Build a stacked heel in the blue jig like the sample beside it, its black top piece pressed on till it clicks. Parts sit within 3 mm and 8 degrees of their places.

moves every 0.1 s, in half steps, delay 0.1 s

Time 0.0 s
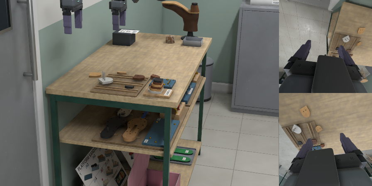C521 R479624802500600500527500596094e569563811 L437605706500600500527500596094e525560694

hold
B500500504
B501501514
B502502527
B504503540
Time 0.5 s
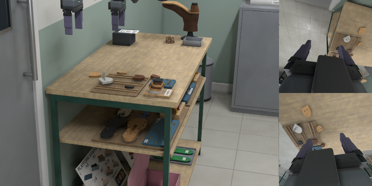C521 R478624799500600500524500597094e568563811 L438605702500600500524500597094e525560693

B505504551
B505504560
B505505567
B505505571
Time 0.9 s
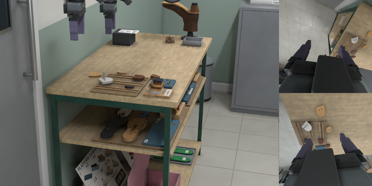C521 R469624780500600500508500600094e557563807 L446605677500600500508500600094e533560684

B506505573
B506505573
B506505569
B505505563
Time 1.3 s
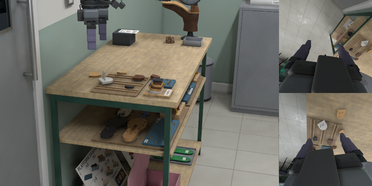C521 R462624752500600500486500599094e542563798 L463605647500600500486500599094e546560673

B504504555
B503503545
B503502533
B502502520
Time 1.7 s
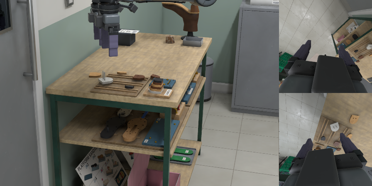C521 R461624732500600500470500595094e533563789 L479605628500600500470500595094e558560666

B501501508
hold
hold
hold
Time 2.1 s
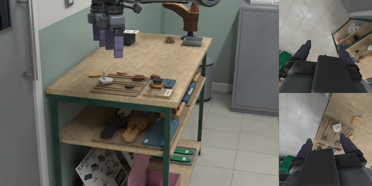C521 R461624729500600500468500595094e531563787 L481605626500600500468500595094e560560665

hold
R500502500 L500502500
R500512500e500512500 L500512500e500512500
R500526500e500526500 L500526500e500526500
R500532500e500534500 L502532502e500534500
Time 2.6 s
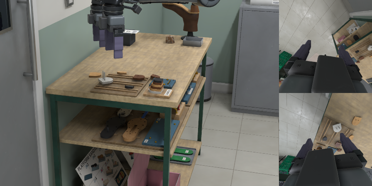C521 R461625729500600500468500595094e531564787 L481606625500600500468500595094e560561665

R500526500e500528500 L500526500e500528500
R500512500e500514500 Le500514500
hold
L500500500
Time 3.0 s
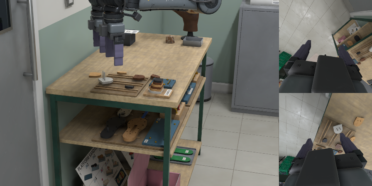C521 R461630729500600500468500595094e531570787 L481611626500600500468500595094e560566665

hold
hold
R501508506
R504518515500498500476
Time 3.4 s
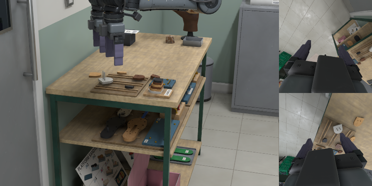C521 R461630729500600500468500595094e531570787 L481611626500600500468500595094e560566665

R508542536500494500500
R513564553500492500500
R517578564500490500500
R517582566500490500500
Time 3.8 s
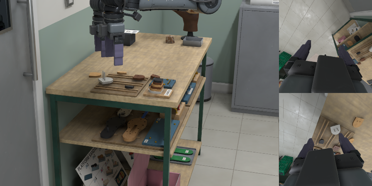C521 R463639736500600500464500593079e534571791 L481611626500600500468500595094e560566665

R514584563500492500500
R511580553500492500500
R508558534
R505532517500498502500
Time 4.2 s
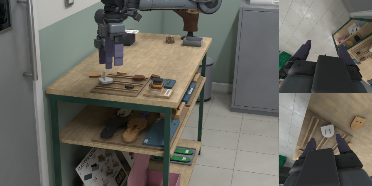C521 R466657749500600500458500591070e536572797 L481611626500600500468500595094e560566665

R501512504
hold
hold
R500506500
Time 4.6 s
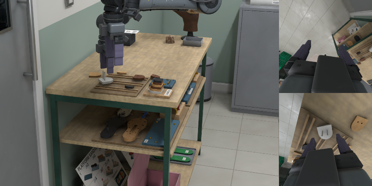C521 R467661752500600500457500590070e536572798 L481611626500600500468500595094e560566665

R500518500
R500534500500500498500
R500546500
R498544500
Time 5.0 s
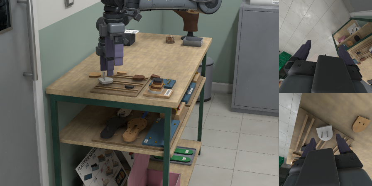C521 R467666752500600500457500590070e534571797 L481611626500600500468500595094e560566665

R500534500500498500500
R500520500
R500512500
hold
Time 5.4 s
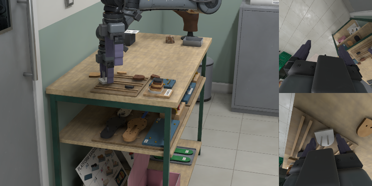C521 R467673752501600500456500590070e530571795 L481611625500600500468500595094e560566665

hold
R500500500500500500475
hold
hold
hold
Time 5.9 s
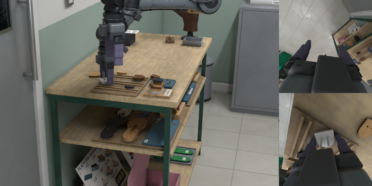C521 R467674752501600500456500590070e530570794 L481611626500600500468500595094e560566665

hold
hold
hold
hold
R504490501500496500500
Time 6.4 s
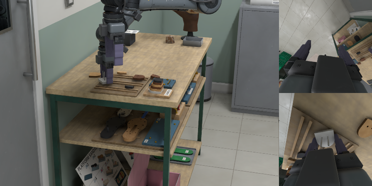C521 R467674752500600500456500590057e530570794 L481611626500600500468500595094e560566665

R512476500500488500500
R532460501500464500500
R555452501500438500500
R575464503500420500500
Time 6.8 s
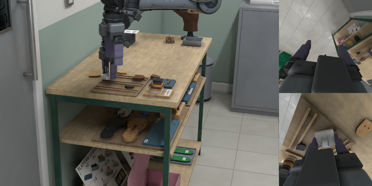C521 R471667752500600500439500580057e534571799 L481611625500600500468500595094e560566665

R583482502500408500500
R585494500500404498500
R585498500500404498500
R585500500498404498500
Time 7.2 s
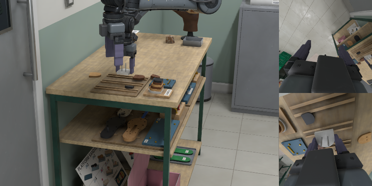C521 R489663752500600501403500522057e541571813 L481611626500600500468500595094e560566665

R585502502498404498500
R583504502500404500500
R583506502500404500500
R585508502500406498500
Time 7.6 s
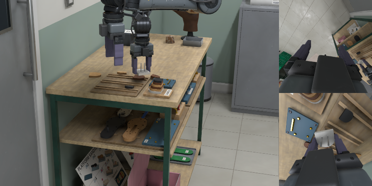C521 R508664752499600500413500451057e536568824 L481611626500600500468500595094e560566665

R583508500500408498500
R573510500500418500500
R559510502500434500500
R536512502500460498500
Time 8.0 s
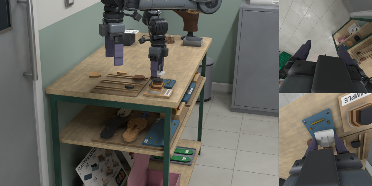C521 R525666753499600501462500408057e527565828 L481611626500600500468500595094e560566665

R514514500500484498500
R502512498
R500508498
hold
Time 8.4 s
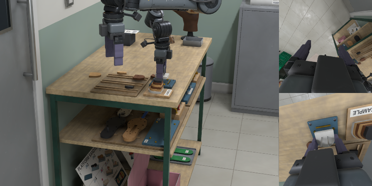C521 R529668753500600501474501403057e524565827 L481611626500600500468500595094e560566665

hold
hold
R500504502
R500510502
R502516502498500502500
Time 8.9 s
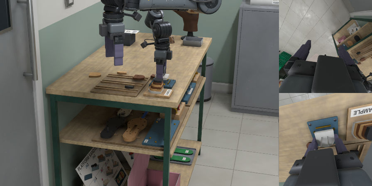C521 R529669753500600501474501404057e524565826 L481611626500600500468500595094e560566665

R502518502
R502518502
R500516500
R500512500500502500500
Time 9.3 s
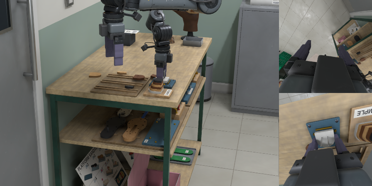C521 R529673753500600500474500404057e524565825 L481611626500600500468500595094e560566665

R500506500500502500510
R500502500502500500509
hold
R500500500500500500500
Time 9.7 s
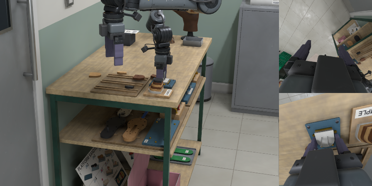C521 R529675753499600500473500404067e524566824 L481611626500600500468500595094e560566665

hold
hold
hold
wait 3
R498490502
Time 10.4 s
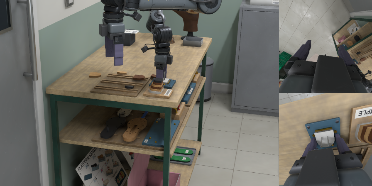C521 R529675753499600500473500404066e524566824 L481611626500600500468500595094e560566665

R491478503
R470460511500498500500
R444446521500494500500
R415454532500492500500
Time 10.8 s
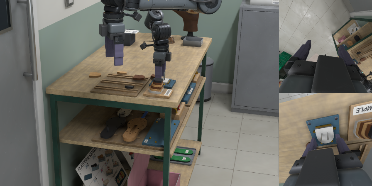C521 R526670754499600500474500404066e523564827 L481611625500600500468500595094e560566665

R399472535500492500500
R394488537500492500500
R392498536500490498500
R394500541500490498500
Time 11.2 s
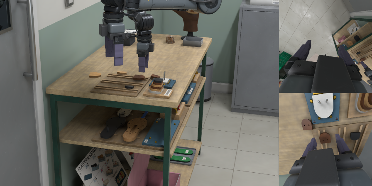C521 R505663762499600500480500402066e516560833 L481611626500600500468500595094e560566665

R392500538500492500500
R394502539500492500500
R394504537500490500500
R394504539500492500500
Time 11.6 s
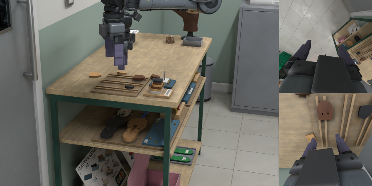C521 R482663770500600500487500401066e507555832 L481611626500600500468500595094e560566665

R394506539500492500500
R399508535500492500500
R407508531500492500500
R435504523500494502500
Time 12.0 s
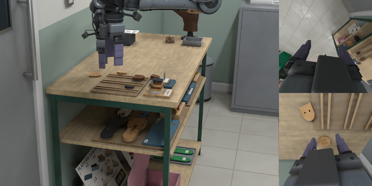C521 R458664779501600500493500400066e497551827 L481611626500600500468500595094e560566665

R465502514
R489502506
R496500499500500500500 L500500500
hold
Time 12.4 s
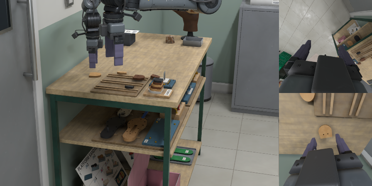C521 R449665782500600499496499400066e493550822 L481611626500600500468500595094e560566665

hold
R500508500
R500518500
R500534500
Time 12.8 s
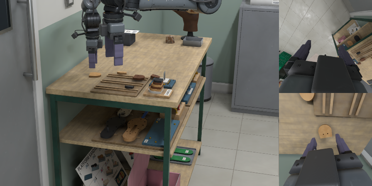C521 R449666782500600499496499400066e493550822 L481611626500600500468500595094e560566665

R502548500
R502546500500498500500
R500534500
R498520500
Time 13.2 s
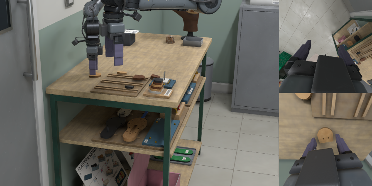C521 R449675782500600499496499400066e493552813 L481611626500600500468500595094e560566665

R498510500
hold
R500502500
R500502500502500500475
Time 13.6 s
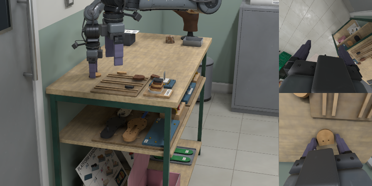C521 R449677782500600499497499400066e493553808 L481611626500600500468500595094e560566665

hold
hold
hold
hold
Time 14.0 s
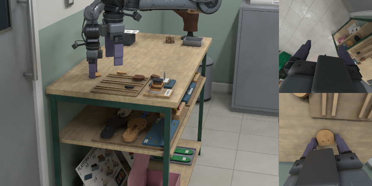C521 R449678782500600500497500400066e493553807 L481611626500600500468500595094e560566665

hold
hold
hold
hold
hold
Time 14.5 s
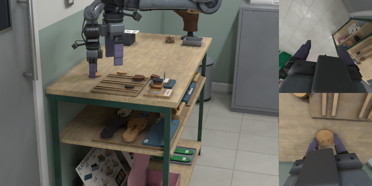C521 R449678782500600500497500400053e493553807 L481611626500600500468500595094e560566665

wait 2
R500490500
R500478500
R500456500498502500500
R504434499498504500500
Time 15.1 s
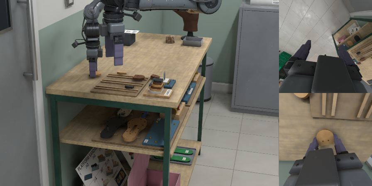C521 R449675782500600500497500400053e493553811 L481611626500600500468500595094e560566665

R517420497500518500500
R532422489500536498500
R554440481500562498500
R573462474500584498500e557526536
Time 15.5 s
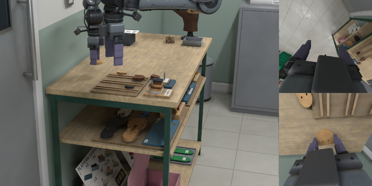C521 R452659781500600500482500402053e496549828 L481611626500600500468500595094e560566665

R584484470500594500500
R585496468500598500500
R585500468500598498500
R584502470498596498500
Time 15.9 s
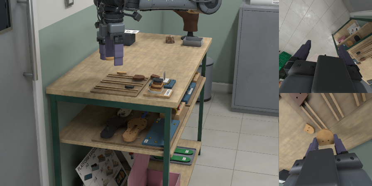C521 R469654775500600500424500435053e509556834 L481611626500600500468500595094e560566665

R582502469500596500500
R582502471500598500500
R582502469500596500500
R584502472500596500500
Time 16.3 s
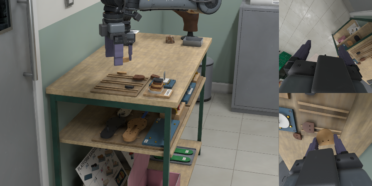C521 R487654768500600500400500503053e527563833 L481611626500600500468500595094e560566665

R582500471500596500500
R582502471500596500500
R582504469500596500500
R582506469500594500500
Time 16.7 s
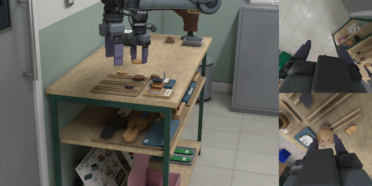C521 R505654762500600500428500570053e547567831 L481611626500600500468500595094e560566665

R580506471500594500500
R578508471500594502500
R571508474500584502500
R556510481500566500500
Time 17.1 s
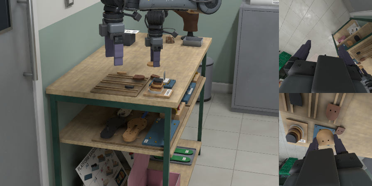C521 R524656755500600500493500600053e558566831 L481611626500600500468500595094e560566665

R532512489500540500500
R513514496500516502500
R500512498
R498508500500500500500
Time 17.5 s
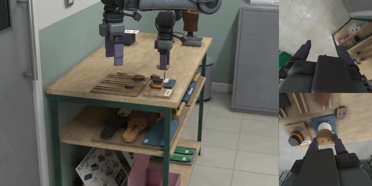C521 R532658753500600500526500596053e561566830 L481611626500600500468500595094e560566665

R500504500
hold
hold
hold
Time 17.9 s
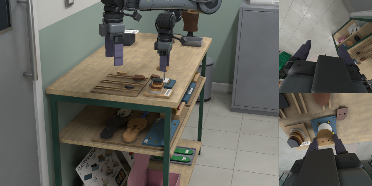C521 R532660753500600500526500596053e561566829 L481611626500600500468500595094e560566665

R500502500
R500504500
R500508498
R500512498500502498500
R500512500
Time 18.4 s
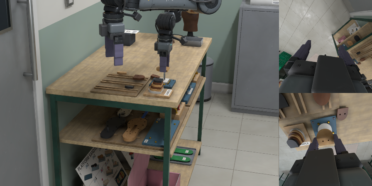C521 R532660752500600500526500596053e561566829 L481611626500600500468500595094e560566665

R500510500
R500506500
hold
hold
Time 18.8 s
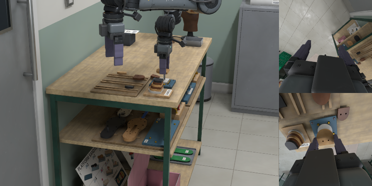C521 R532663752500600500527500596053e562567827 L481611626500600500468500595094e560566665

R500504500
R500510500
R500520500
R500528500
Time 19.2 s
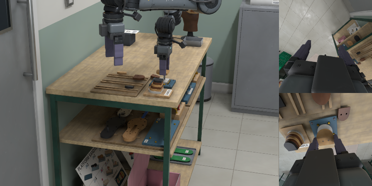C521 R532664752500600500527500596053e562567827 L481611626500600500468500595094e560566665

R500532500
R500532500
R500522500
R500512500500500502510
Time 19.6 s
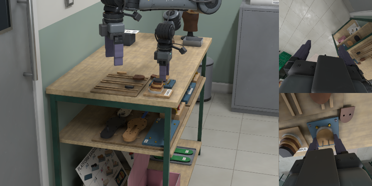C521 R532671752501600500527500596053e561568823 L481611626500600500468500595094e560566665

hold
hold
R500500500
hold
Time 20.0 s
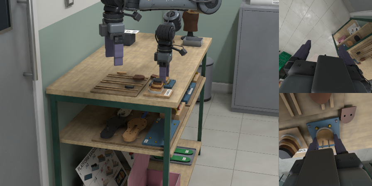C521 R532672752500600500527500596059e561568823 L481611626500600500468500595094e560566665

hold
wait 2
R500494500
R500484500
R493464503e499494520
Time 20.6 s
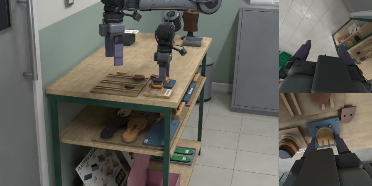C521 R532672752500600500527500596063e561568823 L481611626500600500468500595094e560566665

R481444507e501490529
R453440516e506490523
R429448524e512494510
R413466532e514500492
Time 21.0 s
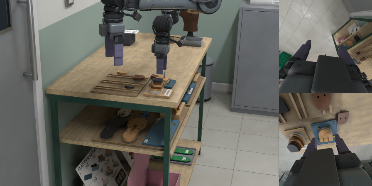C521 R527661754500600500527500596063e561566828 L481611626500600500468500595094e560566665

R409484533e508508477
R416496530e499510469
R429500524e493510472
R457500515e491506482
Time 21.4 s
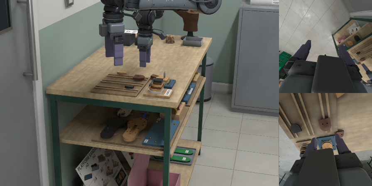C521 R508656761500600500527500596063e563567824 L481611626500600500468500595094e560566665

R481500507e493504493
R494500501e496502497
Re498500500
hold
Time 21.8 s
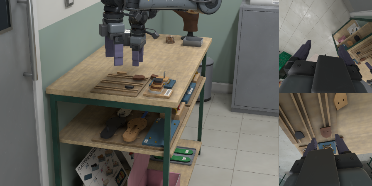C521 R502656763500600500527500596063e562568821 L481611626500600500468500595094e560566665

hold
R500506502
R500514502
R500532500500498500500
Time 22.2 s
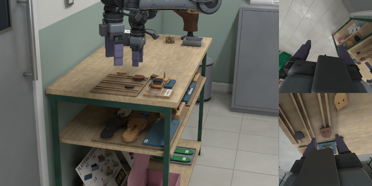C521 R502657763500600500527500596063e562568822 L481611626500600500468500595094e560566665

R500548500
R500554502500498500500
R502552502
R502542500
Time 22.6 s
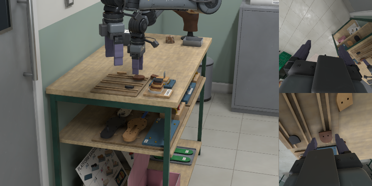C521 R502668764500600500526500597063e558569820 L481611626500600500468500595094e560566665

R500530500
R500518500
R500508500
R500504500500498500500
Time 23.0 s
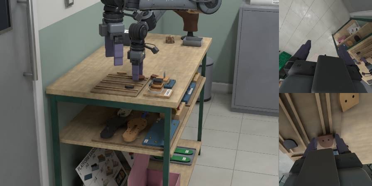C521 R502674763500600500526500597063e555570818 L481611626500600500468500595094e560566665

hold
hold
R502500500500500500473
hold
hold
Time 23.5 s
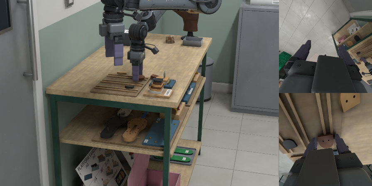C521 R502674763500600500525500597063e555570818 L481611626500600500468500595094e560566665

hold
hold
hold
hold
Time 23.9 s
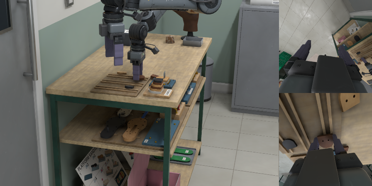C521 R502674763500600500525500597048e555570818 L481611626500600500468500595094e560566665

hold
R500490500
R500478500
R500456500500498500500
R502436498500490500500
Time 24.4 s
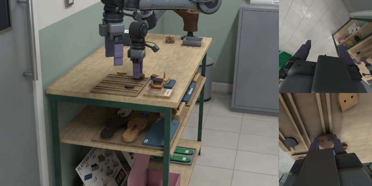C521 R502671764500600500525500597048e556570819 L481611626500600500468500595094e560566665

R511428496500466500500e513490533
R519432493500440500500e500490536
R526454492500422498500e484492536
R530480489500410498500e468494531
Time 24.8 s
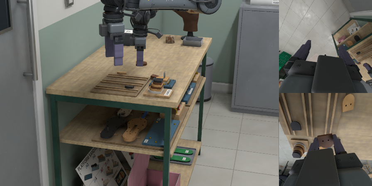C521 R505656762499600500492500600048e559568826 L481611626500600500468500595094e560566665

R533494487500404500500e456494529
R533500487500404500500e449492526
R533500487500404500500e444492521
R533500487500406498500e441492514
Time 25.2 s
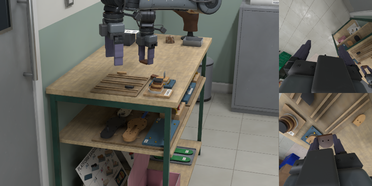C521 R512654760499600500428499569048e549566833 L481611626500600500468500595094e560566665

R533500487500406498500e440492508
R530500489500406500500e440492504
R532502489500406500500e441492500
R532502489500406498500e441492492
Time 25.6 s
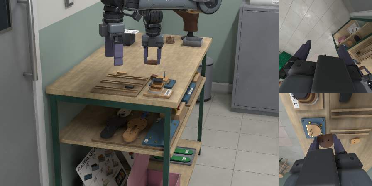C521 R519654757499600500400499503048e536564835 L481611626500600500468500595094e560566665

R533502487500406498500e442492486
R533506487500406500500
R533508487500406500500
R530508489500406500500
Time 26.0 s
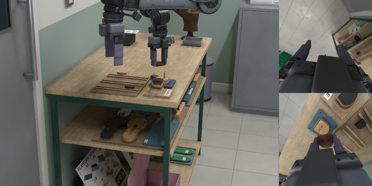C521 R527655755500600500423500436048e522562832 L481611626500600500468500595094e560566665

R526508490500418500500
R522508492500434500500
R515512494500462498500
R507514497500486498500
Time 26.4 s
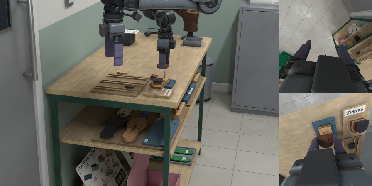C521 R532657752500600500470500405048e513561826 L481611626500600500468500595094e560566665

R502512500500496500500
R500506500
R500504500
hold
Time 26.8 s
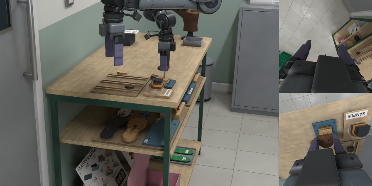C521 R532659752500600500473500404048e512561825 L481611626500600500468500595094e560566665

hold
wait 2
R500504500
R498510500
R498512498
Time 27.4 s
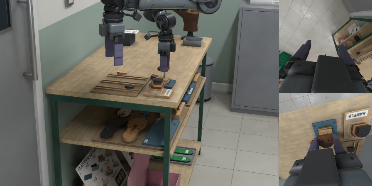C521 R532660752500600500473500404048e512561825 L481611626500600500468500595094e560566665

R500510498
R500510500
hold
R500502500
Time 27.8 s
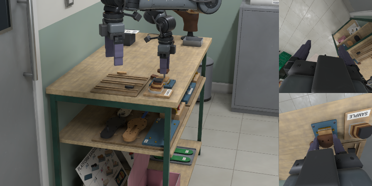C521 R532663752500600500473500404048e511561823 L481611626500600500468500595094e560566665

hold
hold
R500504500
R500508500
R500514500
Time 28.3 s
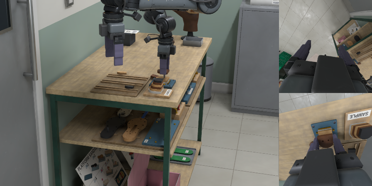C521 R532663752500600500473500404048e511561823 L481611626500600500468500595094e560566665

R500522500
R500526500
R500524500
R500516500
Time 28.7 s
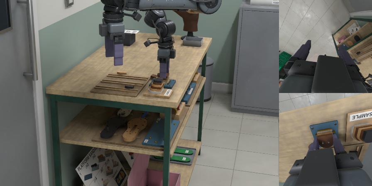C521 R532668752500600500473500404048e512562821 L481611626500600500468500595094e560566665

R500508500500500500510
hold
hold
hold
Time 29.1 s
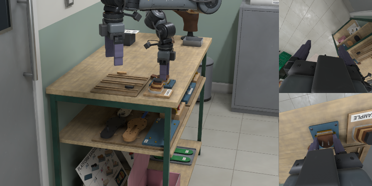C521 R532670752500600500473500404048e512562820 L481611626500600500468500595094e560566665

hold
hold
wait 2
R500490502
R493478505
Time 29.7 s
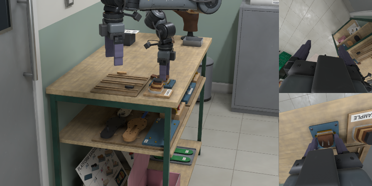C521 R532670752500600500473500404058e512562820 L481611626500600500468500595094e560566665

R475464518496496499500
R452458534494490501500
R429470557493486503500
R416488565491484505500
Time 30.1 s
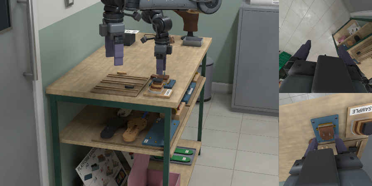C521 R527663756500600497476497403058e508558828 L481611626500600500468500595094e560566665

R409500570489484504500
R407504569489484504500
R409506570489482504500
R411508568489482504500
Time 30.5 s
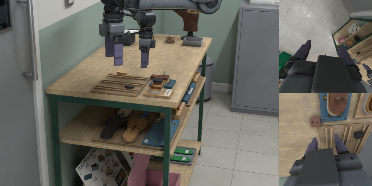C521 R507662771497599490489490401058e501546841 L481611626500600500468500595094e560566665

R414508566491484507500
R418506561493486507500
R444506545495490503500
R467504525496494501500
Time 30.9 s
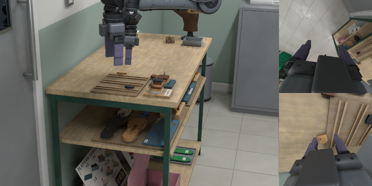C521 R488663786495598482502483402058e498538849 L481611626500600500468500595094e560566665

R489502506
R498500502
hold
hold
R500508498
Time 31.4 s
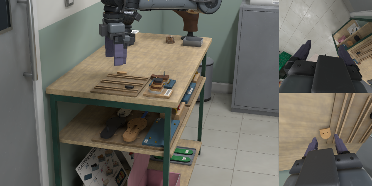C521 R484664789495598480505481402058e498536850 L481611626500600500468500595094e560566665

R501518496
R499534492
R500546490
R500542490
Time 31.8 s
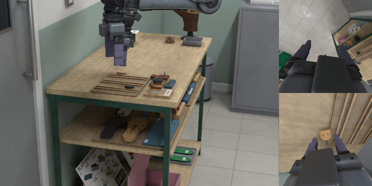C521 R484668788495598481505481402058e498539847 L481611626500600500468500595094e560566665

R499532494
R498522498
R500512498
hold
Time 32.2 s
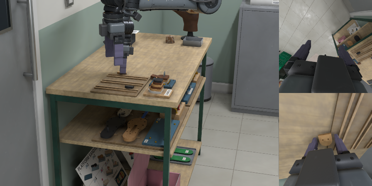C521 R484676787495598481505481402058e499544841 L481611626500600500468500595094e560566665

hold
R498500500500500500473
hold
hold
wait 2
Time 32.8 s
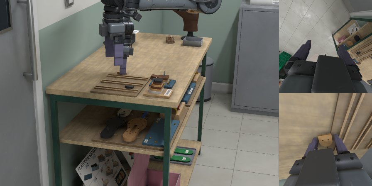C521 R484676787495598481504481402056e499545841 L481611626500600500468500595094e560566665

hold
hold
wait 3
R500494500
R500482500
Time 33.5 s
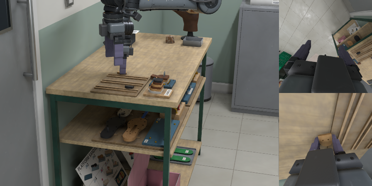C521 R484676786495598481505481402043e499545841 L481611626500600500468500595094e560566665

R500458500
R504438499e488460534
R516428491502504498500
R532426477504506499500
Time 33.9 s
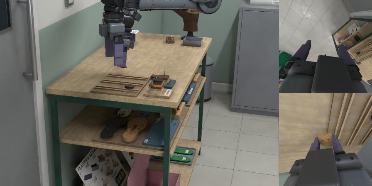C521 R484665786495598481504481402043e498539846 L481611626500600500468500595094e560566665

R558442459507510497500
R576460446507514495500
R586480436507516493500
R588496436509516493500
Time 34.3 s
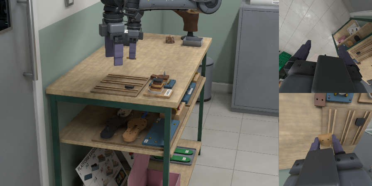C521 R498654777496599486495486401043e498537849 L481611626500600500468500595094e560566665

R588506438511516496500
R588508438511516496500
R588508438509516495500
R583508439509516495500
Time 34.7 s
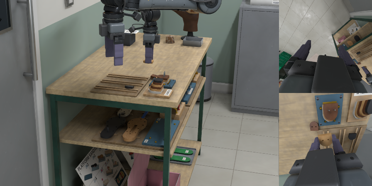C521 R517655763498600494482494402043e501548838 L481611626500600500468500595094e560566665

R574508450509514497500
R555510461506510499500e525536451
R530512479
R509514493502502498500
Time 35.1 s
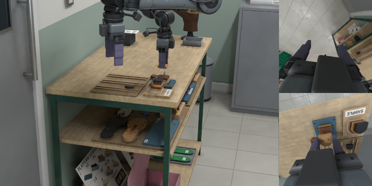C521 R531657753500600499473499404043e508559825 L481611626500600500468500595094e560566665

R502512500
R500508500
hold
hold
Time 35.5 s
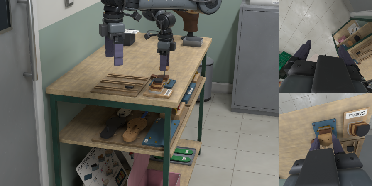C521 R532659752500600500473500404043e509560823 L481611626500600500468500595094e560566665

hold
R500502500
R500504500
R500508500
R500512500
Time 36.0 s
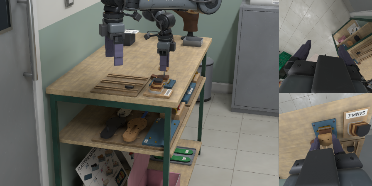C521 R532660752500600500473500404043e509560823 L481611626500600500468500595094e560566665

R500512500498502500500
R500510500
R500508502500500500500
hold
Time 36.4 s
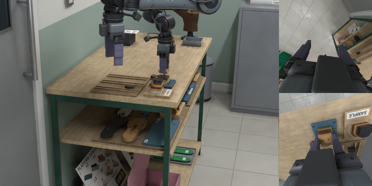C521 R532662752500600499472499404043e509560823 L481611626500600500468500595094e560566665

hold
hold
R500504500
R500508500
R500516500
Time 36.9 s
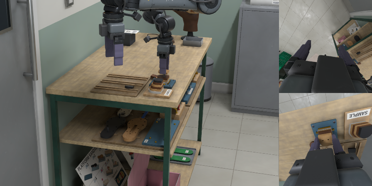C521 R532663752500600499472499404043e509560822 L481611626500600500468500595094e560566665

R500522500
R500518500
R500510500500500500510
R500504500
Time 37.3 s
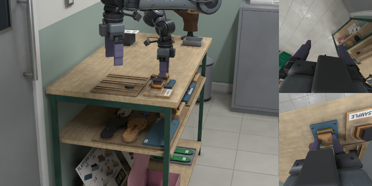C521 R532667752500600499472500404043e509561821 L481611626500600500468500595094e560566665

hold
hold
hold
hold
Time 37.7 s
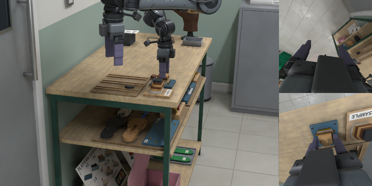C521 R532667752500600499472500404053e509561820 L481611626500600500468500595094e560566665

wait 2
R500492500
R500480502
R497466508500500502500
R491458519499500506500
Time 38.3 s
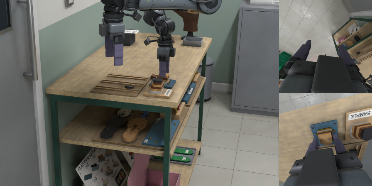C521 R532665752500600499472499404053e509561821 L481611626500600500468500595094e560566665

R480470547498502512500
R467490573499504516500
R461510587497506518500
R464522581497506520500
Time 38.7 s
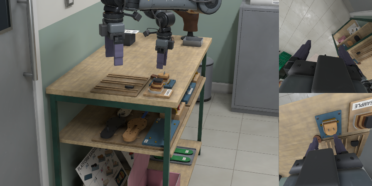C521 R528659762492600499471496404053e505555832 L481611626500600500468500595094e560566665

R474524558498504514500
R487520530499502508500
hold
R500502502
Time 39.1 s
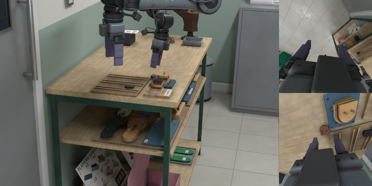C521 R522664775482598497468491406053e502549837 L481611626500600500468500595094e560566665

hold
hold
R500508500
R498518500
R494534497
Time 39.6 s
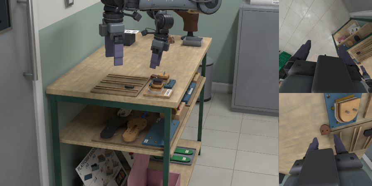C521 R522664775482598497468491406053e502550837 L481611626500600500468500595094e560566665

R490544496498500500500
R490542496
R494534499
R498522500
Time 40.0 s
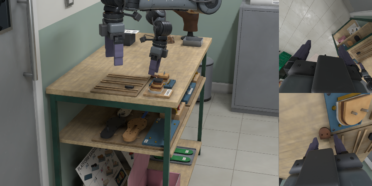C521 R520673775482598496468491406053e503553833 L481611626500600500468500595094e560566665

R498512500
Re495500491
hold
hold
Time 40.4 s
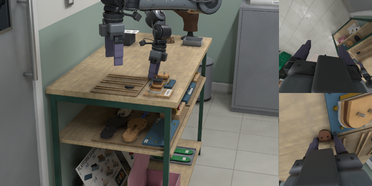C521 R520676775482598496468491406053e504554831 L481611626500600500468500595094e560566665

R500500502500500500473
hold
hold
hold
hold
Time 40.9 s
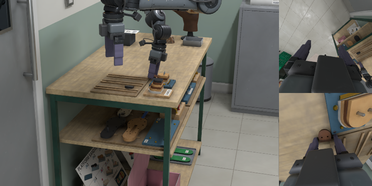C521 R519676775482598496468491406053e504554831 L481611626500600500468500595094e560566665

hold
hold
hold
R502490500
R502478500
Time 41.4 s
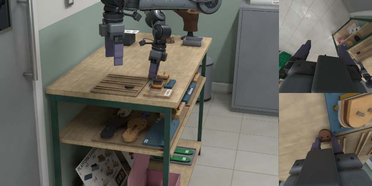C521 R519676775482598496468491406038e504554831 L481611626500600500468500595094e560566665

R500456500
R501434496500506500500
R501422494496526499500
R508426487492548497500
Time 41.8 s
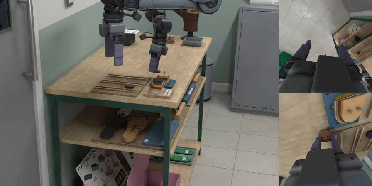C521 R520667775482598497467491406038e502550836 L481611626500600500468500595094e560566665

R514448480489570494500
R517470474485586491500
R519488475485594491500
R518498477487596492500
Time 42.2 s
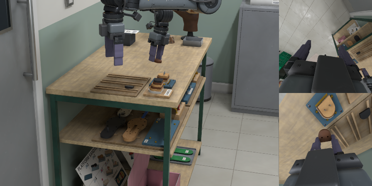C521 R522655771485599497426486435038e510550844 L481611626500600500468500595094e560566665

R519500475489596492500
R517500472489596492500e568528495
R517500474491596494500
R517500474491596494500
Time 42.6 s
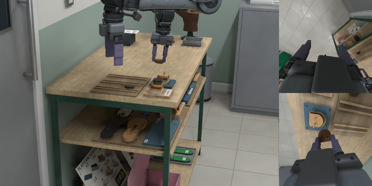C521 R526654765489599498401489503038e526556845 L481611626500600500468500595094e560566665

R519500475493596493500
R517500474493596493500
R517502472495596495500
R517506474497594495500
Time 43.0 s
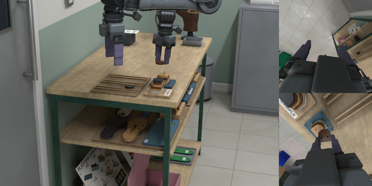C521 R530654760494600499429496570038e544561842 L481611626500600500468500595094e560566665

R517508474497594495500
R517508474497594495500
R516508476499584496500
R511508482501568496500
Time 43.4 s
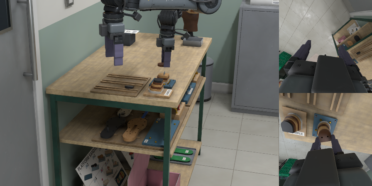C521 R534656754498600500494500600038e559565834 L481611626500600500468500595094e560566665

R506512489500540498500
R503514494500516500500e504504490
R500512500
R498508500
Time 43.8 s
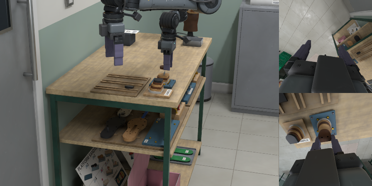C521 R536658751500600500528500596038e564566828 L481611626500600500468500595094e560566665

hold
hold
hold
R500502502
R500504502
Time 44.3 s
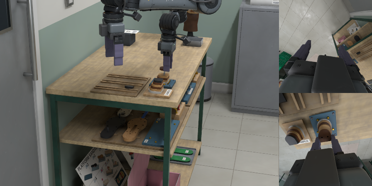C521 R535660751500600500528500596038e564566827 L481611626500600500468500595094e560566665

R500508500
R500512500
R500512500
R500510500
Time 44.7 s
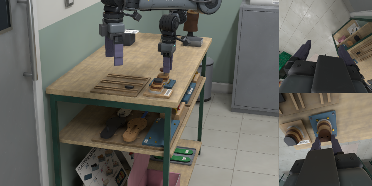C521 R536661751500600500528500596038e564566827 L481611626500600500468500595094e560566665

R500508500
hold
hold
R500500500
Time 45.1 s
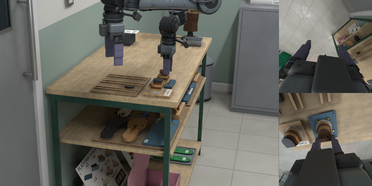C521 R535663751499600500528500596038e564567826 L481611626500600500468500595094e560566665

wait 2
R500504500
R500510500
R500512500
R500510500500500500510
R500506500
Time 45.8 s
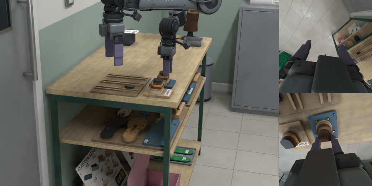C521 R535665751500600500528500596038e565567825 L481611626500600500468500595094e560566665

hold
hold
hold
hold
R498492500
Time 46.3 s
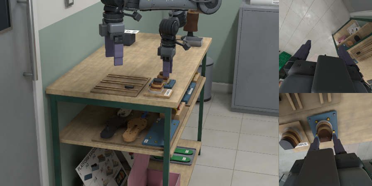C521 R535666751500600500528500596048e565567825 L481611626500600500468500595094e560566665

R494480497498500500496
R477466490496498501500
R454458482493498503500
R426468471489498502500
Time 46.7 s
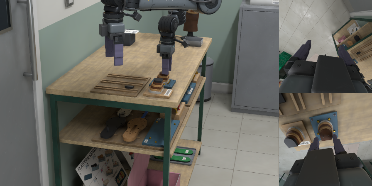C521 R533661750499600499527502596048e565566826 L481611626500600500468500595094e560566665

R409488462485496504500
R400504456483496505500
R398514458483496503500e478516439
R403518461485496504500
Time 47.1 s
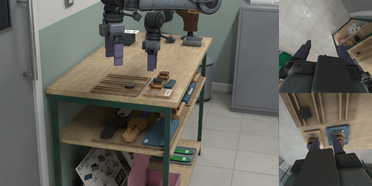C521 R515658743497599489525512596044e565569817 L481611626500600500468500595094e560566665

R413518465487498504500
R442514474489498502500
R468506486493498503500
R489502496498500502500
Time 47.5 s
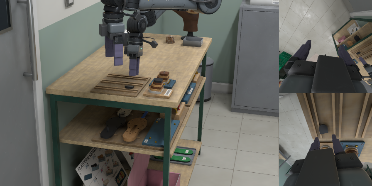C521 R496662735495598479522522595044e557572806 L481611625500600500468500595094e560566665

hold
R500500500
hold
hold
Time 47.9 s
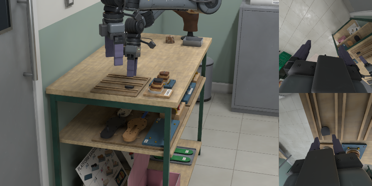C521 R495662734494597478522523595044e556572805 L481611626500600500468500595094e560566665

hold
R500508498
R498518498
R497532493
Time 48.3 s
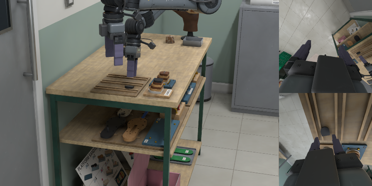C521 R495663734494597478522523595044e556572805 L481611626500600500468500595094e560566665

R495544491
R495544491
R497534491
R499520494
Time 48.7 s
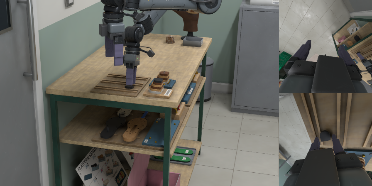C521 R494672733494597478522523595044e552572801 L481611626500600500468500595094e560566665

R498510498
R500504500
hold
hold
R500500500500498500479
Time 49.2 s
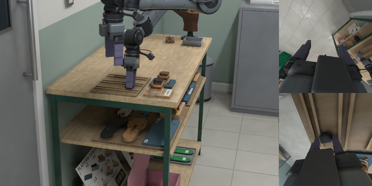C521 R494674732494597478522523595044e550572800 L481611626500600500468500595094e560566665

hold
R500500502
hold
hold
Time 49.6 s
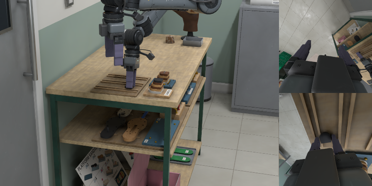C521 R494674732495597478521523595036e550572800 L481611626500600500468500595094e560566665

hold
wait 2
R500492500
R502480500
R504456501
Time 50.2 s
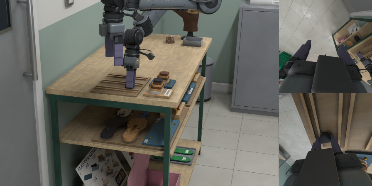C521 R494673732495597478521523595035e550572800 L481611626500600500468500595094e560566665

R508434503502502500500
R530424515506502499500
R558430528509502497500
R584456543513502496500e541486566
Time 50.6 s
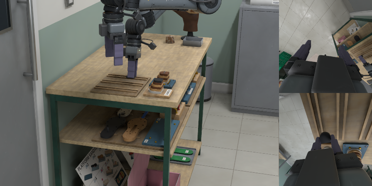C521 R497660734494598480522521595035e557572805 L481611625500600500468500595094e560566665

R599482549517504495500e526484573
R605498552517504495500e516482572
R605506550515504494500e510482563
R592510546515504494500e501484551
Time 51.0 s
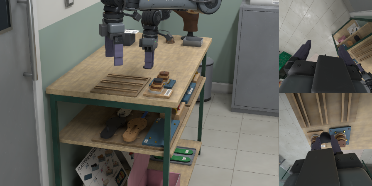C521 R517654744497600490525510596035e564568821 L481611626500600500468500595094e560566665

R573510537513502496500
R543512522
R519516509502500498500
R504514501
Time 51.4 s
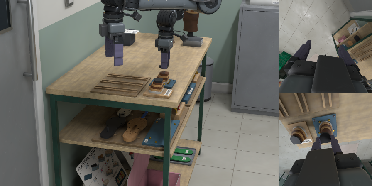C521 R533657752500600499527501596035e564565829 L481611626500600500468500595094e560566665

R498508498
hold
hold
hold
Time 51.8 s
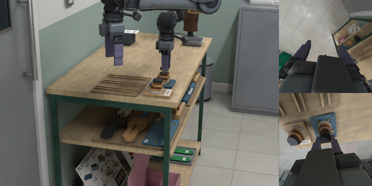C521 R534659752500600499527501596035e564566828 L481611626500600500468500595094e560566665

R500502500
R500504500
R500508500
R500512498
R500512498
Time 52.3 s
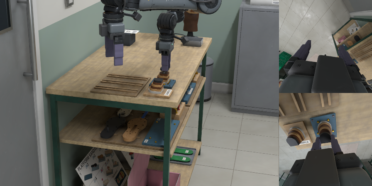C521 R534660752500600499527500596035e565566828 L481611626500600500468500595094e560566665

R500510500
R500508502
hold
hold
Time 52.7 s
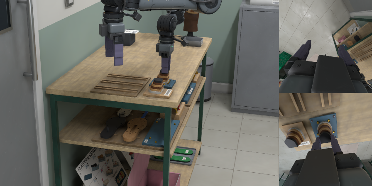C521 R534662752500600499527501596035e565566826 L481611626500600500468500595094e560566665

R500502500
R500504500
R500510500
R500516500
R502520500
R502524500
R500522500
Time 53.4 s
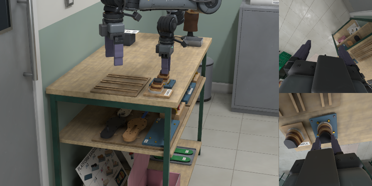C521 R534663752500600499527501596036e564566826 L481611626500600500468500595094e560566665

R500520500
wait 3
R500516500
R500512500
R500506500
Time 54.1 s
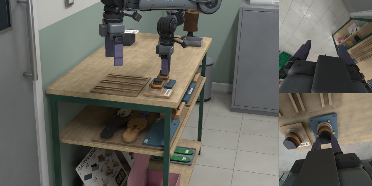C521 R534663752500600500527500596035e564567825 L481611626500600500468500595094e560566665

R502500500
R502494500
R500492500
hold
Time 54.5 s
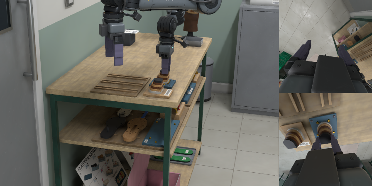C521 R534663752500600499527501596035e565566826 L481611626500600500468500595094e560566665

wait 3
R500500500
R500502500
R500504500
R500504500
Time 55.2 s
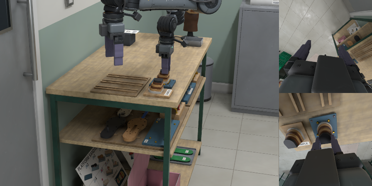C521 R534663752500600499527501596035e565566826 L481611626500600500468500595094e560566665

R500504500
R500502500500500500513
hold
hold
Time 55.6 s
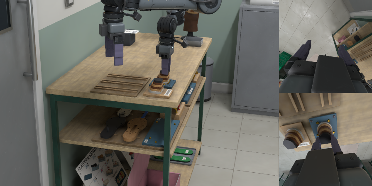C521 R534663752500600500527500596035e565566826 L481611626500600500468500595094e560566665

hold
hold
hold
R500500500500500500540
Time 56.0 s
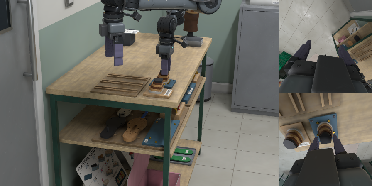C521 R534663752500600499527500596048e565566826 L481611626500600500468500595094e560566665

R500494500500500500540
R498482500500500500532
R498454502
R493430503
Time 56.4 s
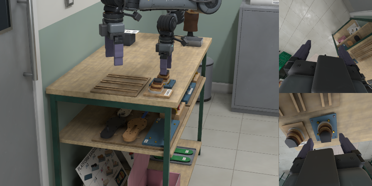C521 R533660752500600499527500596088e565566827 L481611626500600500468500595094e560566665

R489422504
R487428504
R489450502
R494474501
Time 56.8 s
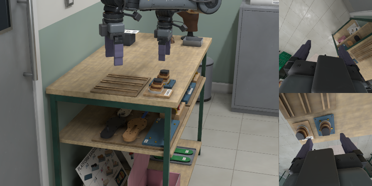C521 R531644753500600499527501596094e564564833 L481611626500600500468500595094e560566665

hold
hold
hold
R500500500
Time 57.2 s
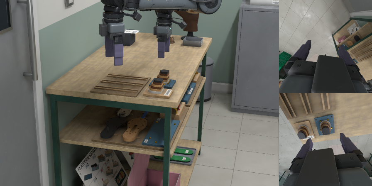C521 R531642753500600499527500596094e563564834 L481611626500600500468500595094e560566665

hold
hold
hold
hold
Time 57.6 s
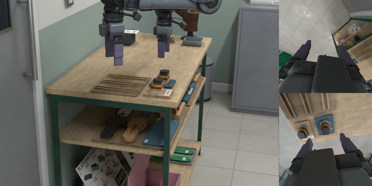C521 R531642753500600499527500596094e563564834 L481611626500600500468500595094e560566665

hold
hold
hold
hold
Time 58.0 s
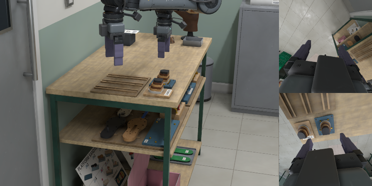C521 R531642753500600499527500596094e563564834 L481611626500600500468500595094e560566665

done
